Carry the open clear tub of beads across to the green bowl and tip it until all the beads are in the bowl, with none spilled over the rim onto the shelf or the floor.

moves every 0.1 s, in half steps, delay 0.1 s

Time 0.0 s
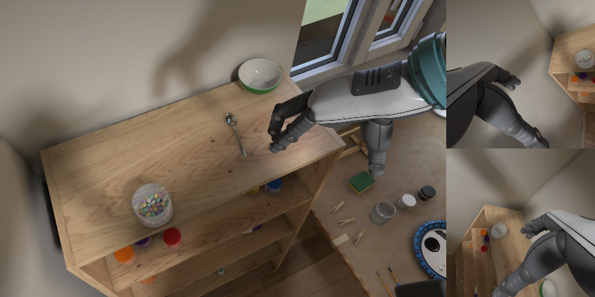C557 R530581302500600500406500533096t515488623i521606624m504606625e620552318 L495580249500600500595500467096t515512623i521394624m504394625e498544171

hold
R496506505499502502500
R488514513495504504500
R473528527487506508500
R458544544481510513500
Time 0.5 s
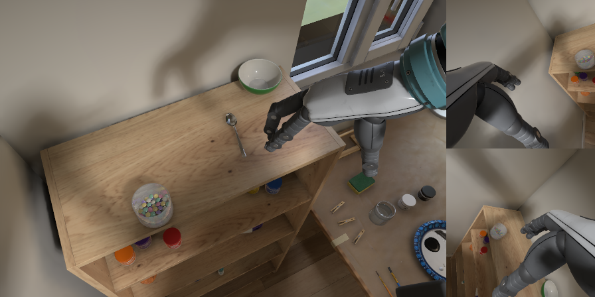C557 R527584304497600495407499535096t515488623i521606624m504606625e619554320 L495580248500600500595500467096t515512623i521394624m504394625e498544171

R450556555478512516500
R447562558475514517500
R447566555474514518500
R445568554474516518500e483560537
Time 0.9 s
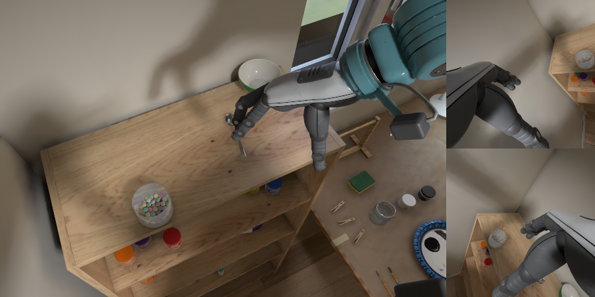C557 R516596316484596478411496545096t515488623i521606624m504606625e615567330 L495580249500600500595500467096t515512623i521394624m504394625e498544171

R445568551477516518500
R445568551477516518500
R443572550474514518500
R444574549474514518500
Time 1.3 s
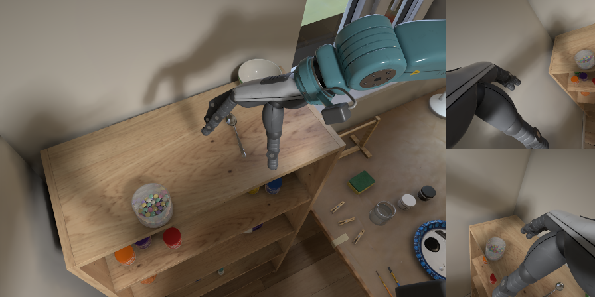C557 R503611326470588463417494555096t515488623i521606624m504606625e611580337 L495580248500600500595500467096t515512623i521394624m504394625e498544171

R447576545474516518500
R449576542476516519500
R447578538477516518500
R448582534475516517500
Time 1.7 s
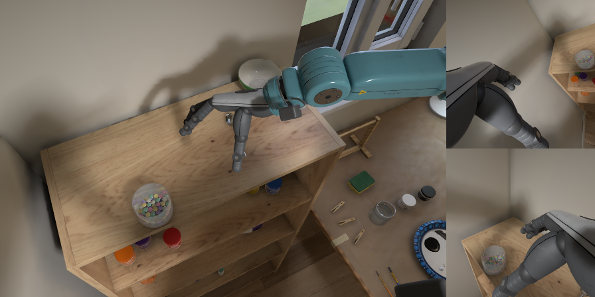C557 R492627334454575452424495565096t515488623i521606624m504606625e605597341 L495580248500600500595500467096t515512623i521394624m504394625e498544171

R450586528475516517500
R455588521477514518500
R459586512479512515500
R466578502483512513500
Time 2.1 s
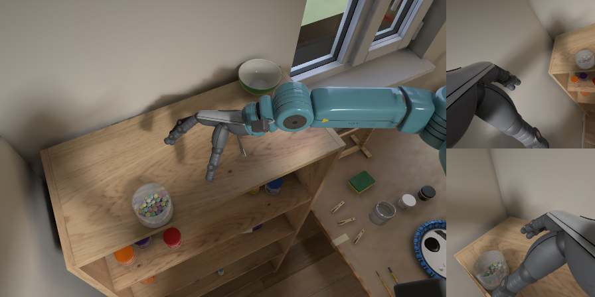C557 R481644338441560445431498572096t515488623i521606624m504606625e599617339 L495580249500600500595500467096t515512623i521394624m504394625e498544171

R475560497487510511500
R486540495492506507500
R495522496496502502500
R498508499
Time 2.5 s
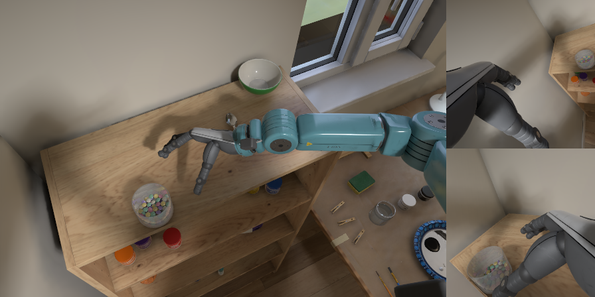C557 R478654337436553444434500575096t515488623i521606624m504606625e597626337 L495580248500600500595500467096t515512623i521394624m504394625e498544171

hold
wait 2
R498500499
R490508493
R480516483
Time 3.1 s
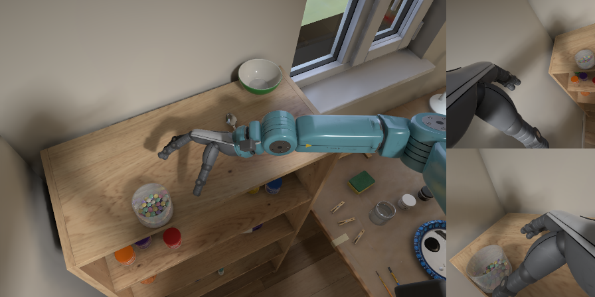C557 R477654337436553444434500576096t515488623i521606624m504606625e596627336 L495580248500600500595500467096t515512623i521394624m504394625e498544171

R467526471
R458534462
R457536461
R460532466
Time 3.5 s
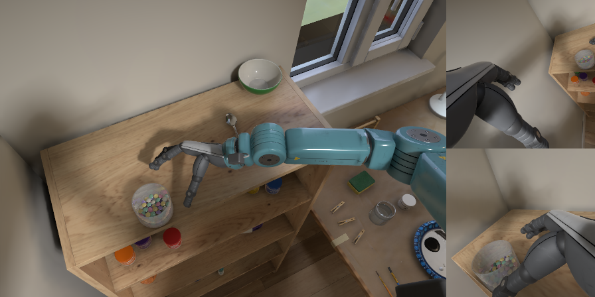C557 R470660331436553444434500575096t515488623i521606624m504606625e588637332 L495580249500600500595500467096t515512623i521394624m504394625e498544171

R469528472
R475522479
R483514485
R488508489
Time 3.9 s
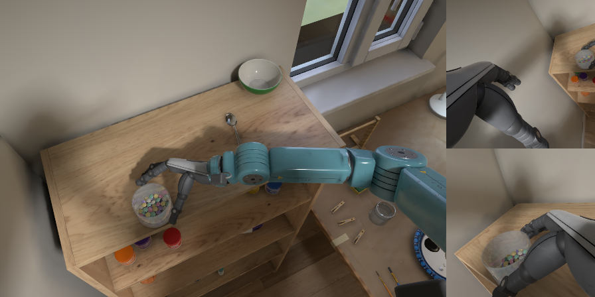C557 R464665326436553444434500575096t515488623i521606624m504606625e584642329 L495580248500600500595500467096t515512623i521394624m504394625e498544171

R494504495
R498502499
hold
hold
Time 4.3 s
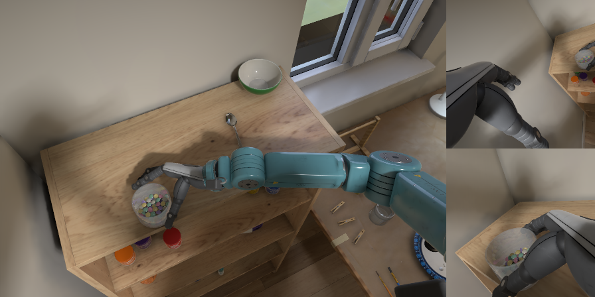C557 R463666324436553444434500576096t515488623i521606624m504606625e582643328 L495580248500600500595500467096t515512623i521394624m504394625e498544171

Rt500505501i500495501m500495500
hold
Ri500495501m500495500
Rt500506500i500494500m500495500
Rt500506500m500495500
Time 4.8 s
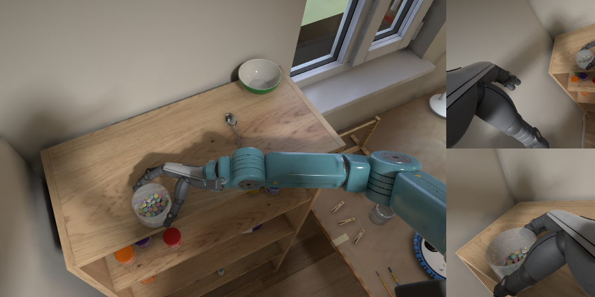C557 R463666324436553444434500576092t515493624i521600625m504601625e582643328 L495580248500600500595500467096t515512623i521394624m504394625e498544171

Rt500506500i500496500m500495500
Rt500506500i500496500m500495500
Rt500506500i500495500m500495500
Rt500506500m500495500
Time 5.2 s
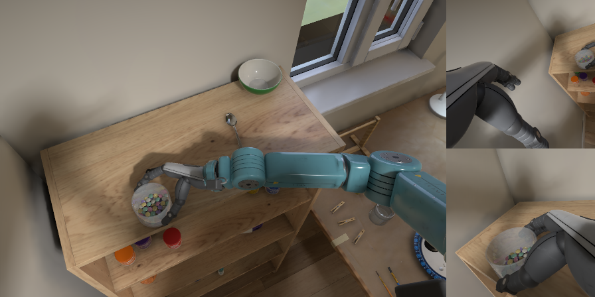C557 R463666324436553444434500576078t515501624i521593625m504595625e582643328 L495580248500600500595500467096t515512623i521394624m504394625e498544171

Rt500501500i500501500m500495500
Rt500503500i500499500m500499500
Rt500508501i500496501m500499500
Rt500513501i500492501m500498500
Rt501515501i500491501m500496500
Rt501513500m500495500
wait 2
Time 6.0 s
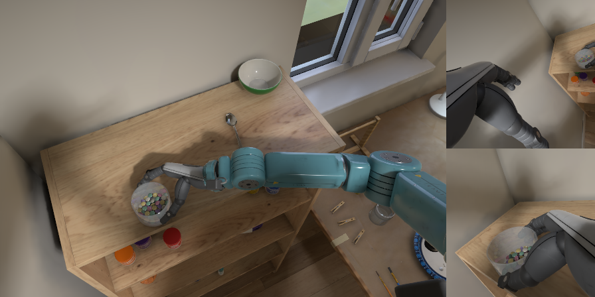C557 R463666324436553444434500576073t515504624i521592626m504593625e582643328 L495580249500600500595500467096t515512623i521394624m504394625e498544171

R500488500
R502474501
R507450508500504500500
R514436518500510500500
R531442535500520500500
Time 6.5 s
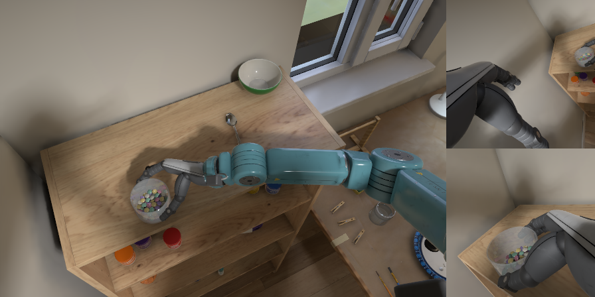C557 R463659326435553446436500577073t515504624i521592626m504592625e584641330 L495580249500600500595500467096t515512623i521394624m504394625e498544171

R547458554500530500500e543502499
R555472563500536500500
R554480565498536499500
R551486565495536496500
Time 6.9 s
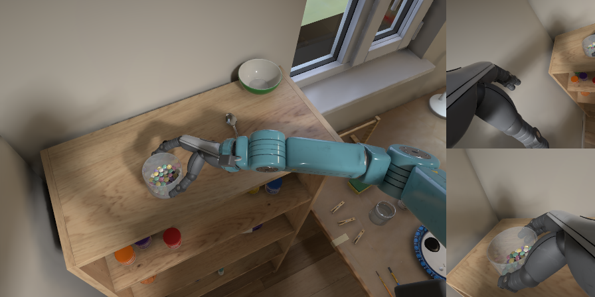C557 R473650337425553461454500589073t515504624i521592626m504592625e593641329 L495580249500600500595500467096t515512623i521394624m504394625e498544171

R551490565494536495500
R553492563492536494500
R551494562492534494500
R551496562491534496500
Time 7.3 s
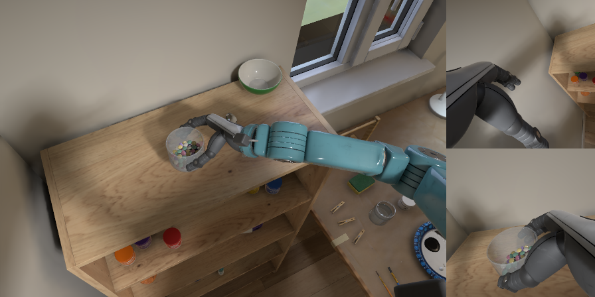C557 R484648352419555479479506598073t515504624i521592626m504592625e599641329 L495580249500600500595500467096t515512623i521394624m504394625e498544171

R550496564489534495500
R548496563489534495500
R547496562489534495500
R548498560486534495500e500502500
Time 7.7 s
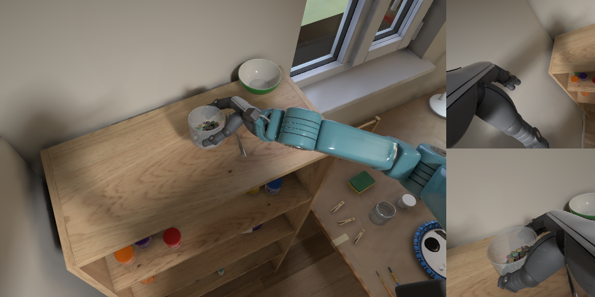C557 R493647364417556493501513599073t515504624i521592626m504592625e601640329 L495580249500600500595500467096t515512623i521394624m504394625e498544171

R548496560485534497500
R548496560484534498500
R547494562486532499500
R545494560486532499500
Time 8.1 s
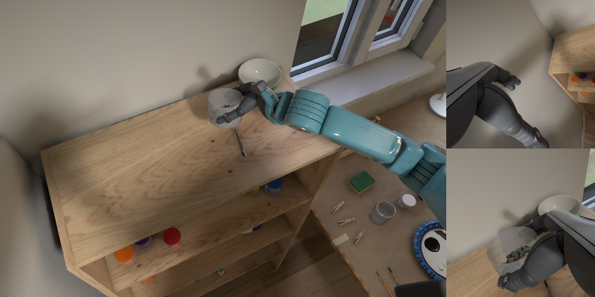C557 R503647377419558507525524594073t515504624i521592626m504592625e601639329 L495580248500600500595500467096t515512623i521394624m504394625e498544171

R545496558483532500500
R543494556482532501500
R543494556482530501500e484490508
R541494552480528503500
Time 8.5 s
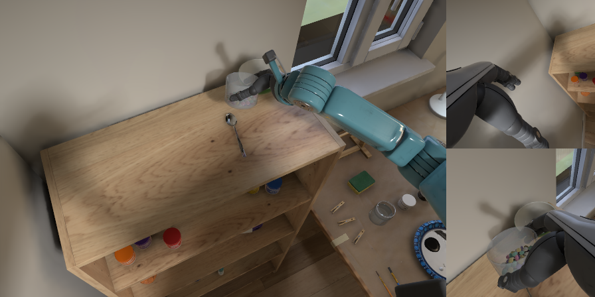C557 R513646390422560518546535582073t515504624i521592626m504592625e600637331 L495580249500600500595500467096t515512623i521394624m504394625e498544171

R537498547479526505500
R527496535482518504500
R514496518486510505500
R505498506493504502500
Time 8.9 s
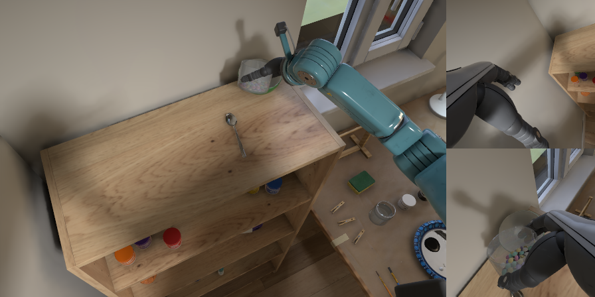C557 R521645401424560523558548566073t515504624i521592626m504592625e597634333 L495580249500600500595500467096t515512623i521394624m504394625e498544171

R502500501497502500500
hold
hold
hold
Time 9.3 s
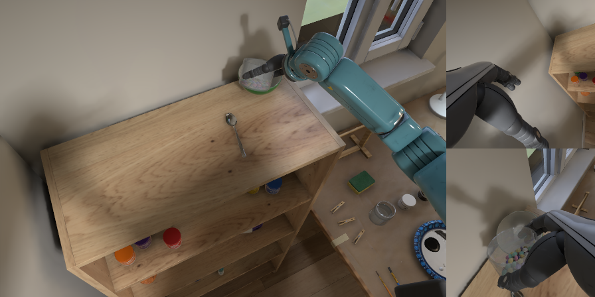C557 R521645401423560523558550564073t515504624i521592626m504592625e596634333 L495580248500600500595500467096t515512623i521394624m504394625e498544171

hold
hold
R498498499496502502500
R497498500489506505500
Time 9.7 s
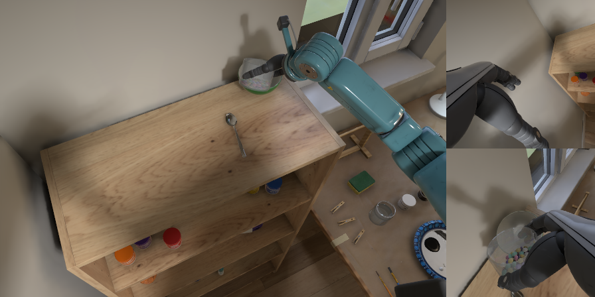C557 R521645401423560523558550564073t515504624i521592626m504592625e596633334 L495580249500600500595500467096t515512623i521394624m504394625e498544171

R493498502480510507500
R490498503472514511500
R489500505468516514500
R492502504469516515500e464494506
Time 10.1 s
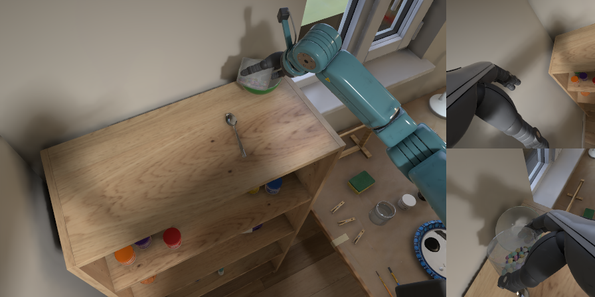C557 R520644401421558520559564550073t515504624i521592626m504592625e591631335 L495580249500600500595500467096t515512623i521394624m504394625e498544171

R494504505469516515500
R494506508471518516500
R496504509471518516500
R497502510471516519500
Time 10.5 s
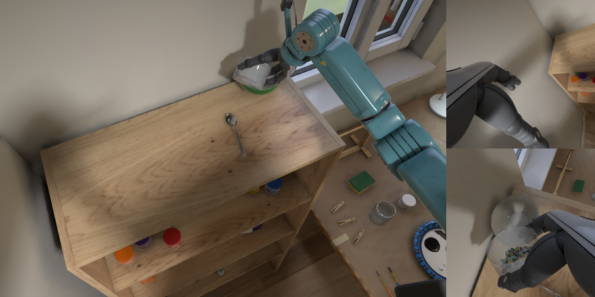C557 R518645403417553517556579526073t515504624i521592626m504592625e584630336 L495580248500600500595500467096t515512623i521394624m504394625e498544171

R497500510473516520500
R499500512473516520500
R500500510474516518500
R500500510477516518500
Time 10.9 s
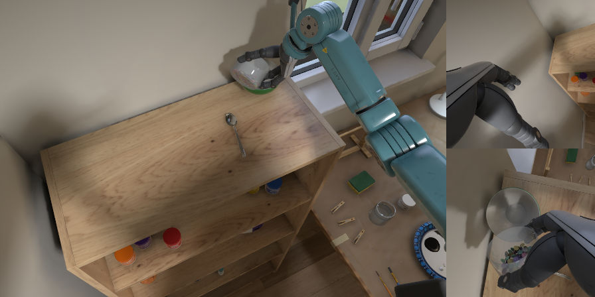C557 R517645405413545517547588506073t515504624i521592626m504592625e581628337 L495580249500600500595500467096t515512623i521394624m504394625e498544171

R501500508480514517500
R501498508481512519500e487496501
R501498508483512517500
R501498508485510514500
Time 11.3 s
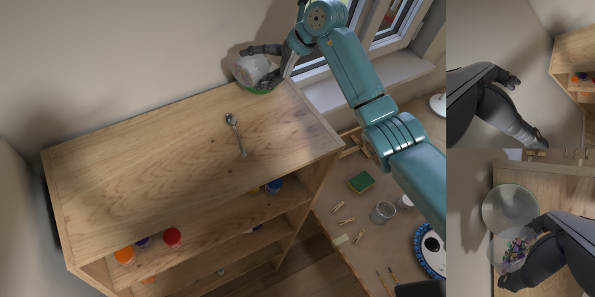C557 R517644407408535520532593485073t515504624i521592626m504592625e578626337 L495580249500600500595500467096t515512623i521394624m504394625e498543171

R502498507485510514500
R502498507487510515500
R502498507488510513500
R504498508488510513500
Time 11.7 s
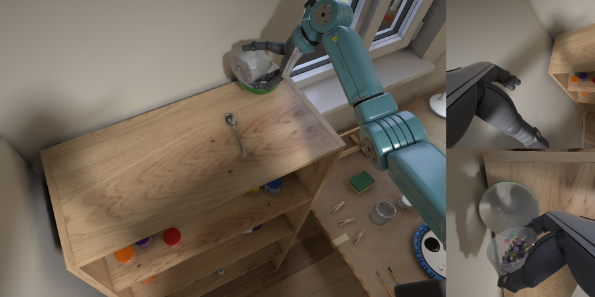C557 R518644409407528523521594473073t515504624i521592626m504592625e578625337 L495580249500600500595500467096t515512623i521394624m504394625e498544171

R505496506488510516500
R504496505488510516500
R504498505487510515500
R504498505488508516500
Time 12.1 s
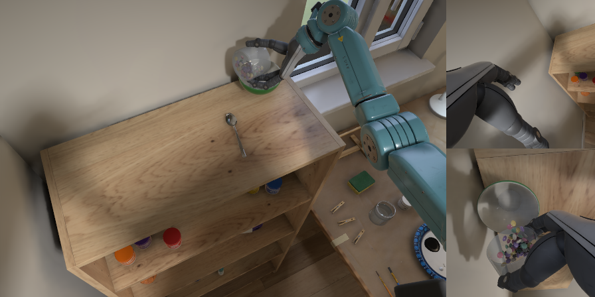C557 R519643410406519528508593464073t515504624i521592626m504592625e578625337 L495580249500600500595500467096t515512623i521394624m504394625e498544171

R504500505489508515500
R504500505489510515500
R505500506488510516500
R505500506490510517500
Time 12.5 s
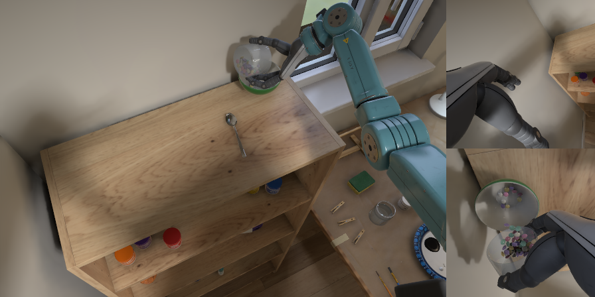C557 R519643412406511533495590456073t515504624i521592626m504592625e579627337 L495580249500600500595500467096t515512623i521394624m504394625e498544171

R505500506490510517500
R506500505490510517500
R506500505489510519500
R506500505489512519500
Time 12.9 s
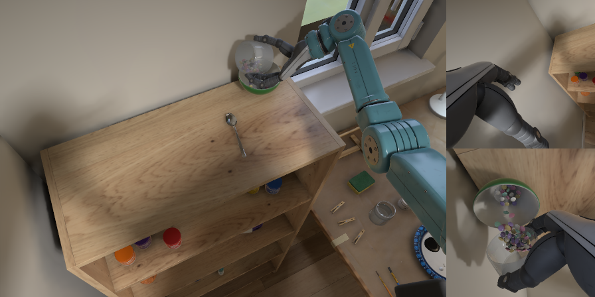C557 R521642413408502540480584450073t515504624i521592626m504592625e580629336 L495580249500600500595500467096t515512623i521394624m504394625e498544171

R505502504490510517500
R505500504495508514500e493516492
R502500501497504508500
hold
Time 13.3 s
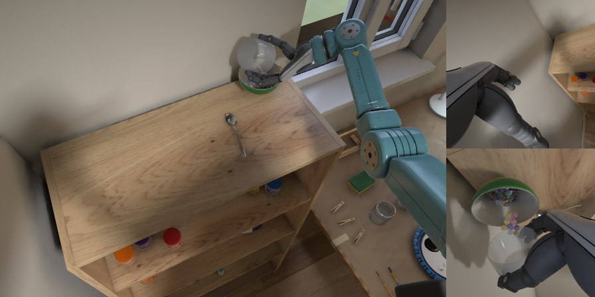C557 R522642414411494546467578447073t515504624i521592626m504592625e579632334 L495580249500600500595500467096t515512623i521394624m504394625e498544171

R500500500
hold
hold
hold
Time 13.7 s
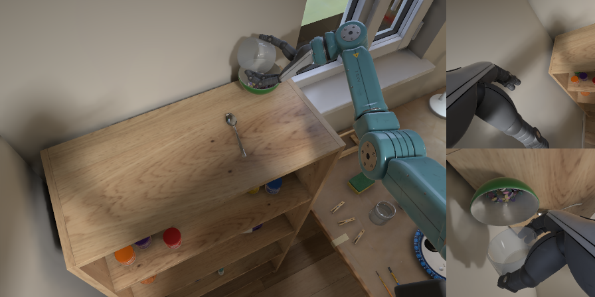C557 R522642414411494546467578446073t515504624i521592626m504592625e579632334 L495580249500600500595500467096t515512623i521394624m504394625e498544171

hold
hold
R498500499505496494500
R497500498508492486500
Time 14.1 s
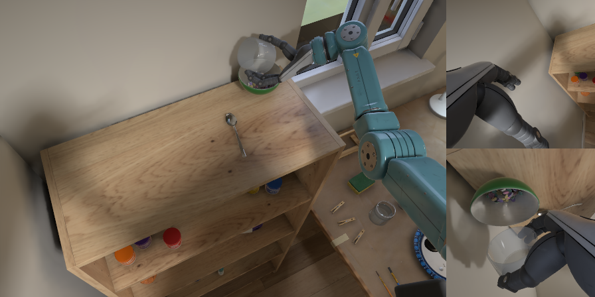C557 R522642414411494545468578447073t515504624i521592626m504592625e579632334 L495580249500600500595500467096t515512623i521394624m504394625e498544171

R494498495511488478500
R490498493515484473500
R492500491517482470500
R492500491519484471500
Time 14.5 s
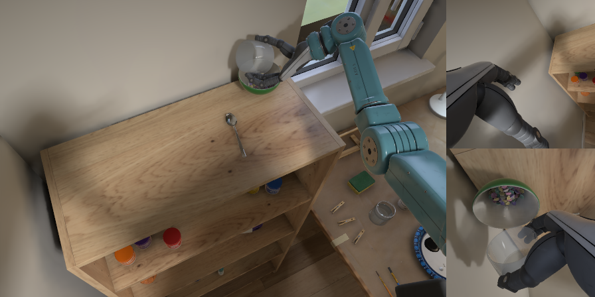C557 R520642413407506537486587452073t515504624i521592626m504592625e579627337 L495580249500600500595500467096t515512623i521394624m504394625e498544171

R493500490519484471500
R493500490520482473500
R493504490522482474500
R494504488522484474500
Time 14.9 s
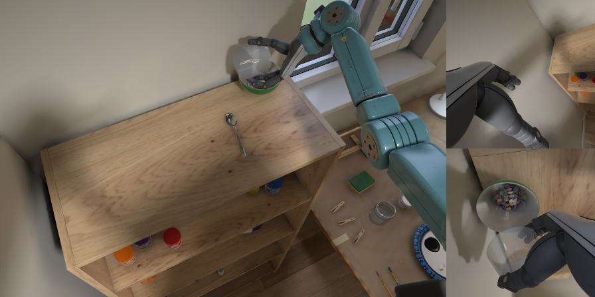C557 R519643410406521527511593465073t515504624i521592626m504592625e578625338 L495580248500600500595500467096t515512623i521394624m504394625e498544171

R495502486522484474500
R497502488522484477500e498508496
R497502488524484478500
R497502488524482478500
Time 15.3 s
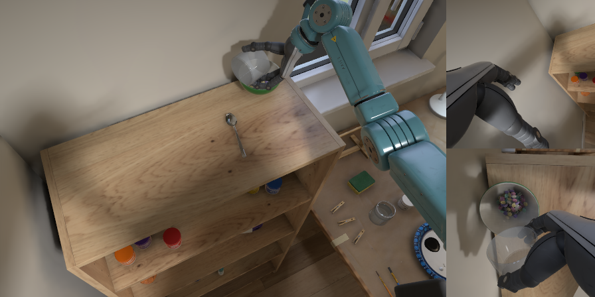C557 R518644408408533521529594480073t515504624i521592626m504592625e578626337 L495580249500600500595500467096t515512623i521394624m504394625e498544171

R498502489527482477500
R501502488527484477500
R501500488527484480500
R501498488526484482500
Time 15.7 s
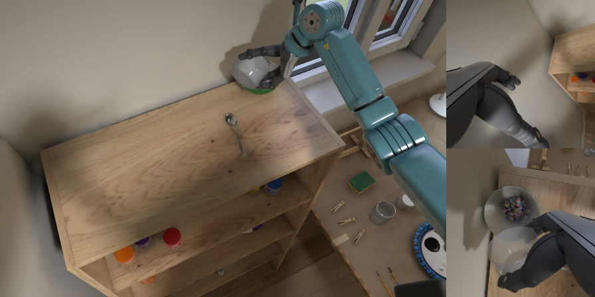C557 R518645405413546517547588505073t515504624i521592626m504592625e582628336 L495580249500600500595500467096t515512623i521394624m504394625e498544171

R503498490529484481500
R503500490529482481500e519514494
R504496491527482483500
R506492492529484484500
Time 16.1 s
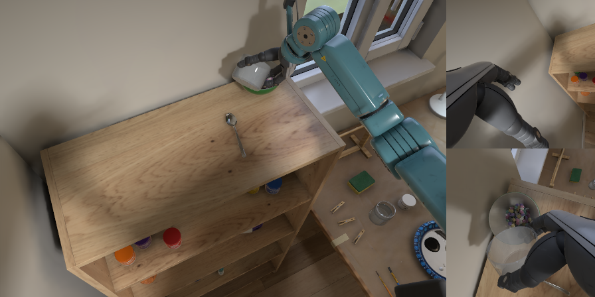C557 R518645402417554516556577529073t515504624i521592626m504592625e586631336 L495580249500600500595500467096t515512623i521394624m504394625e498544171

R508494493531484485500
R508496493531484485500
R508498493529484487500
R505500494531482488500e530514490
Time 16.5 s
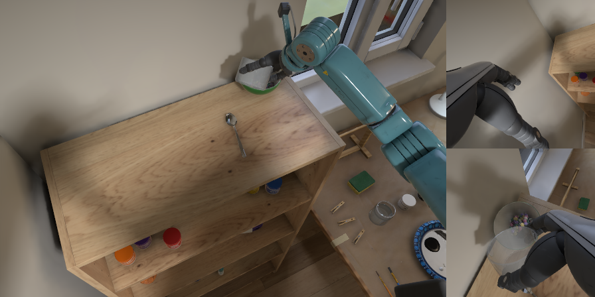C557 R520644401422559520560561552073t515504624i521592626m504592625e593632335 L495580248500600500595500467096t515512623i521394624m504394625e498544171

R496504485531482488500
R485504474530480490500
R472506460528476493500
R462506447524472495500
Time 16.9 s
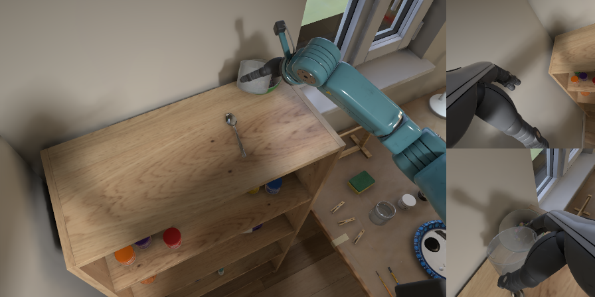C557 R518645397424561522555543572073t515504624i521592626m504592625e599635332 L495580249500600500595500467096t515512623i521394624m504394625e498544171

R457506441520470497500
R454504441518468499500e508518489
R452504440517466500500
R452506437517466500500
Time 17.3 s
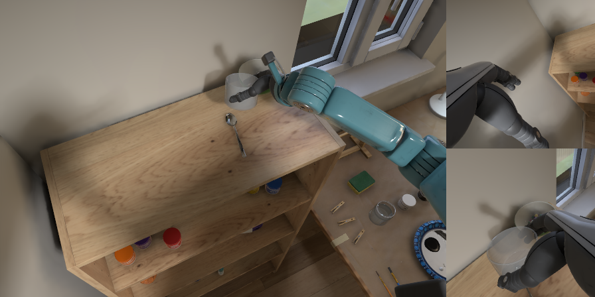C557 R510646386421560516540531586073t515504624i521592626m504592625e600637331 L495580248500600500595500467096t515512623i521394624m504394625e498544171

R452506437516466502500
R452506437516466502500
R452504437515464503500
R450504436514464505500
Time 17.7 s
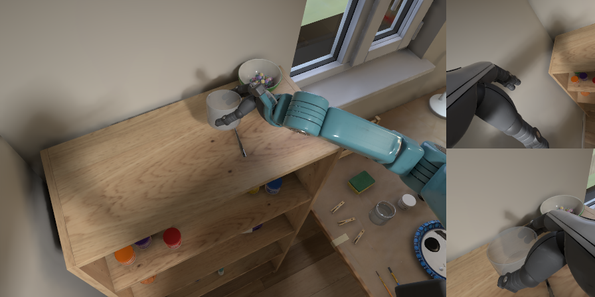C557 R500647372419558503518519597073t515504624i521592626m504592625e601639329 L495580248500600500595500467096t515512623i521394624m504394625e498544171

R450504436512464504500e491510496
R449504435511464505500e485508497
R447506437511464505500
R447506437510464507500
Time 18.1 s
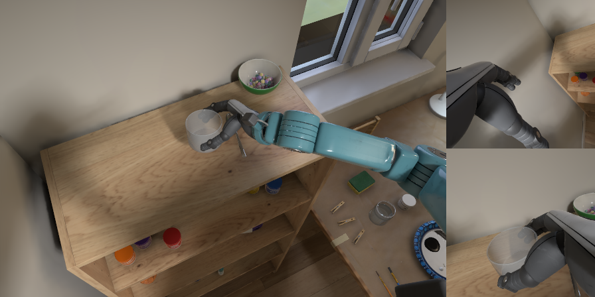C557 R489648358418556487491510599073t515504624i521592626m504592625e600641329 L495580249500600500595500467096t515512623i521394624m504394625e498544171

R449506435508464506500
R447508434508462506500
R444512434506462505500
R444516434504462505500
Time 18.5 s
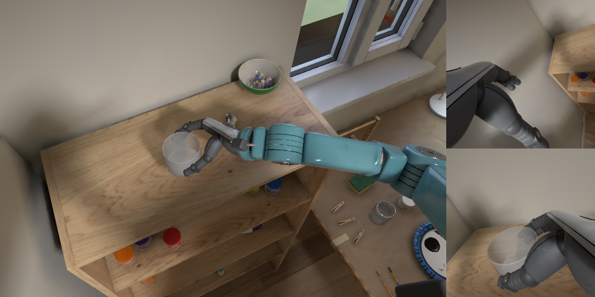C557 R478650343422554469465502594073t515504624i521592626m504592625e595641329 L495580249500600500595500467096t515512623i521394624m504394625e498544171

R444522434500462503500
R447528437500464500500
R459540450500472500500
R474550468500482500500
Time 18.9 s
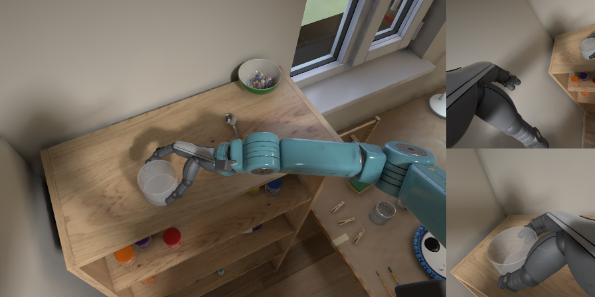C557 R465655327433554448438500579073t515504624i521592626m504592625e584640330 L495580249500600500595500467096t515512623i521394624m504394625e498544171

R488550486
R496542495
R500532500
R500520500
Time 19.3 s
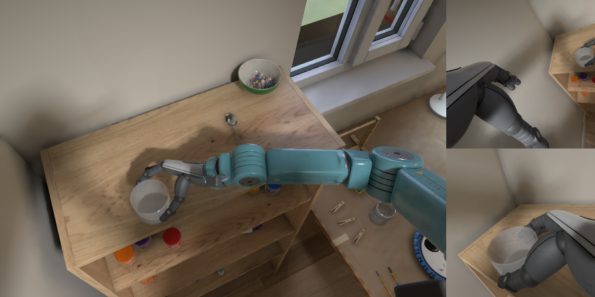C557 R463665324436554445434500575073t515504624i521592626m504592625e582642328 L495580249500600500595500467096t515512623i521394624m504394625e498544171

R500510500
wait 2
Rt500506500i500496500m500498500
Rt499500500i499500500m499500500
Rt500499500i500501500m500501500
Rt500499500i500502500m500502500
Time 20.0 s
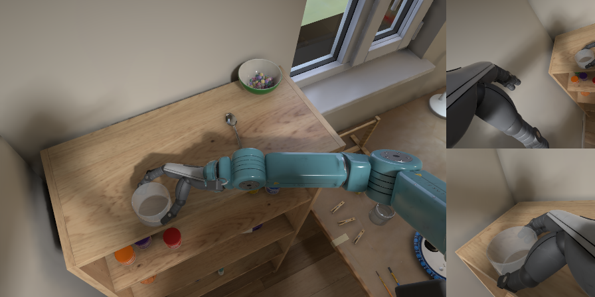C557 R463666324436553445435500576075t516503624i521593626m504593625e582643328 L495580248500600500595500467096t515512623i521394624m504394625e498544171

Rt500498500i500502500m500502500
Rt500497500i500503500m500503500
Rt500490500i500505500m500508500
Rt499487499i500507500m500511500
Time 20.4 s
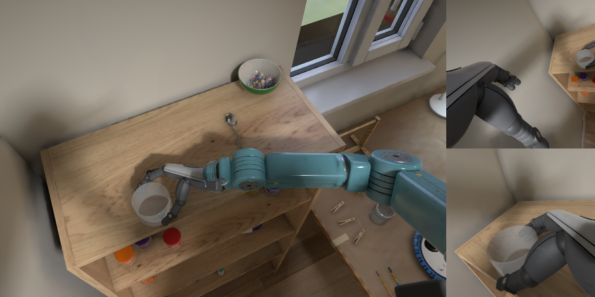C557 R463667324436554445435500576085t516498625i522597626m504598625e582643328 L495580249500600500595500467096t515512623i521394624m504394625e498544171

Ri500508499
hold
hold
Ri499501500
hold
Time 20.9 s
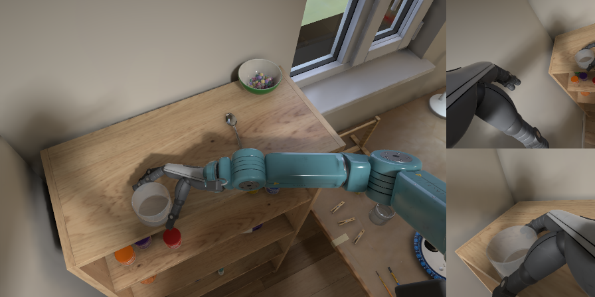C557 R463666324436554445435500576096t515488623i522605624m504606625e582643328 L495580249500600500595500467096t515512623i521394624m504394625e498544171

hold
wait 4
R505496504
R513490512
R527478525e525478516
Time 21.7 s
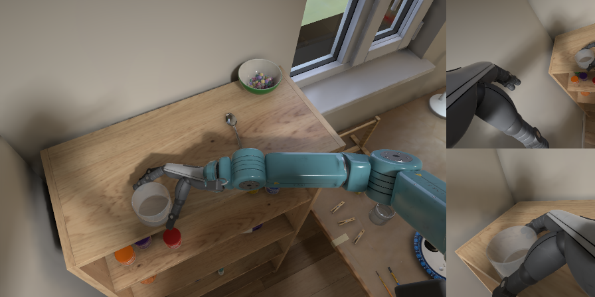C557 R464666325436554445435500576096t515488623i521606624m504606625e584642329 L495580248500600500595500467096t515512623i521394624m504394625e498544171

R542464538e540462527
R552452543e550444534
R554438547e553428536
R548426543
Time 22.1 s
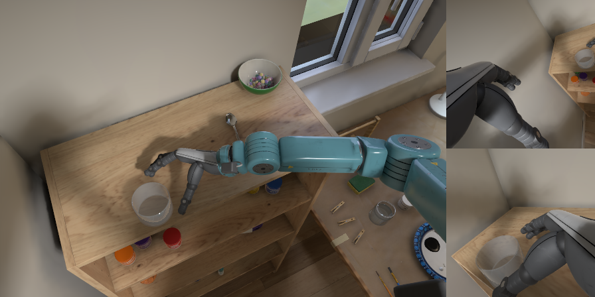C557 R473658333436554445435500576096t515488623i521606624m504606625e593631335 L495580249500600500595500467096t515512623i521394624m504394625e498544171

R540416534
R529422524
R520442517
R510466510
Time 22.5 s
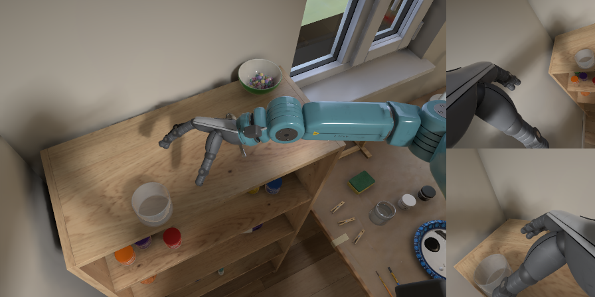C557 R480641339436554445435500576096t515488623i521606624m504606625e600616340 L495580248500600500595500467096t515512623i521394624m504394625e498544171

hold
hold
hold
R500500500
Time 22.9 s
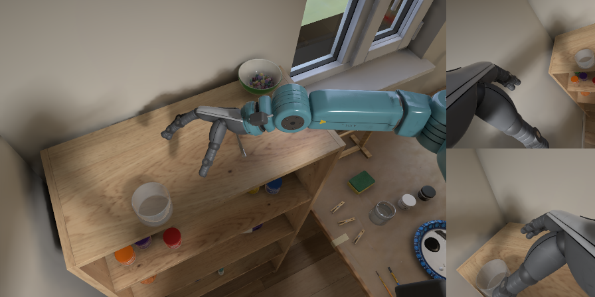C557 R481639340436554445435500576096t515488623i521606624m504606625e600615340 L495580249500600500595500467096t515512623i521394624m504394625e498544171

hold
hold
hold
hold
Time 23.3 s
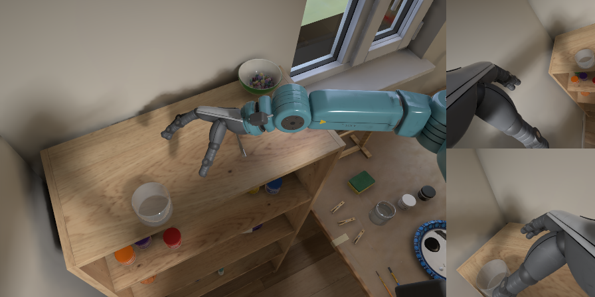C557 R481638340436553445435500576096t515488623i521606624m504606625e600615340 L495580248500600500595500467096t515512623i521394624m504394625e498544171

hold
hold
hold
hold
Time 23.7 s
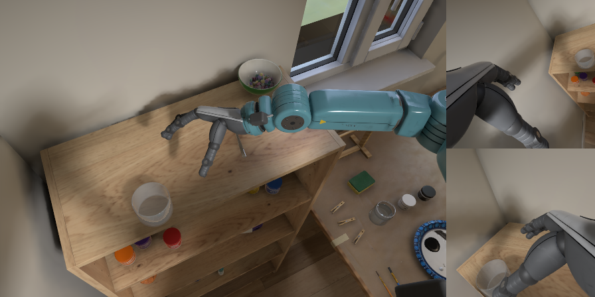C557 R481639340436553445435500576096t515488623i521606624m504606625e600615340 L495580249500600500595500467096t515512623i521394624m504394625e498544171

done
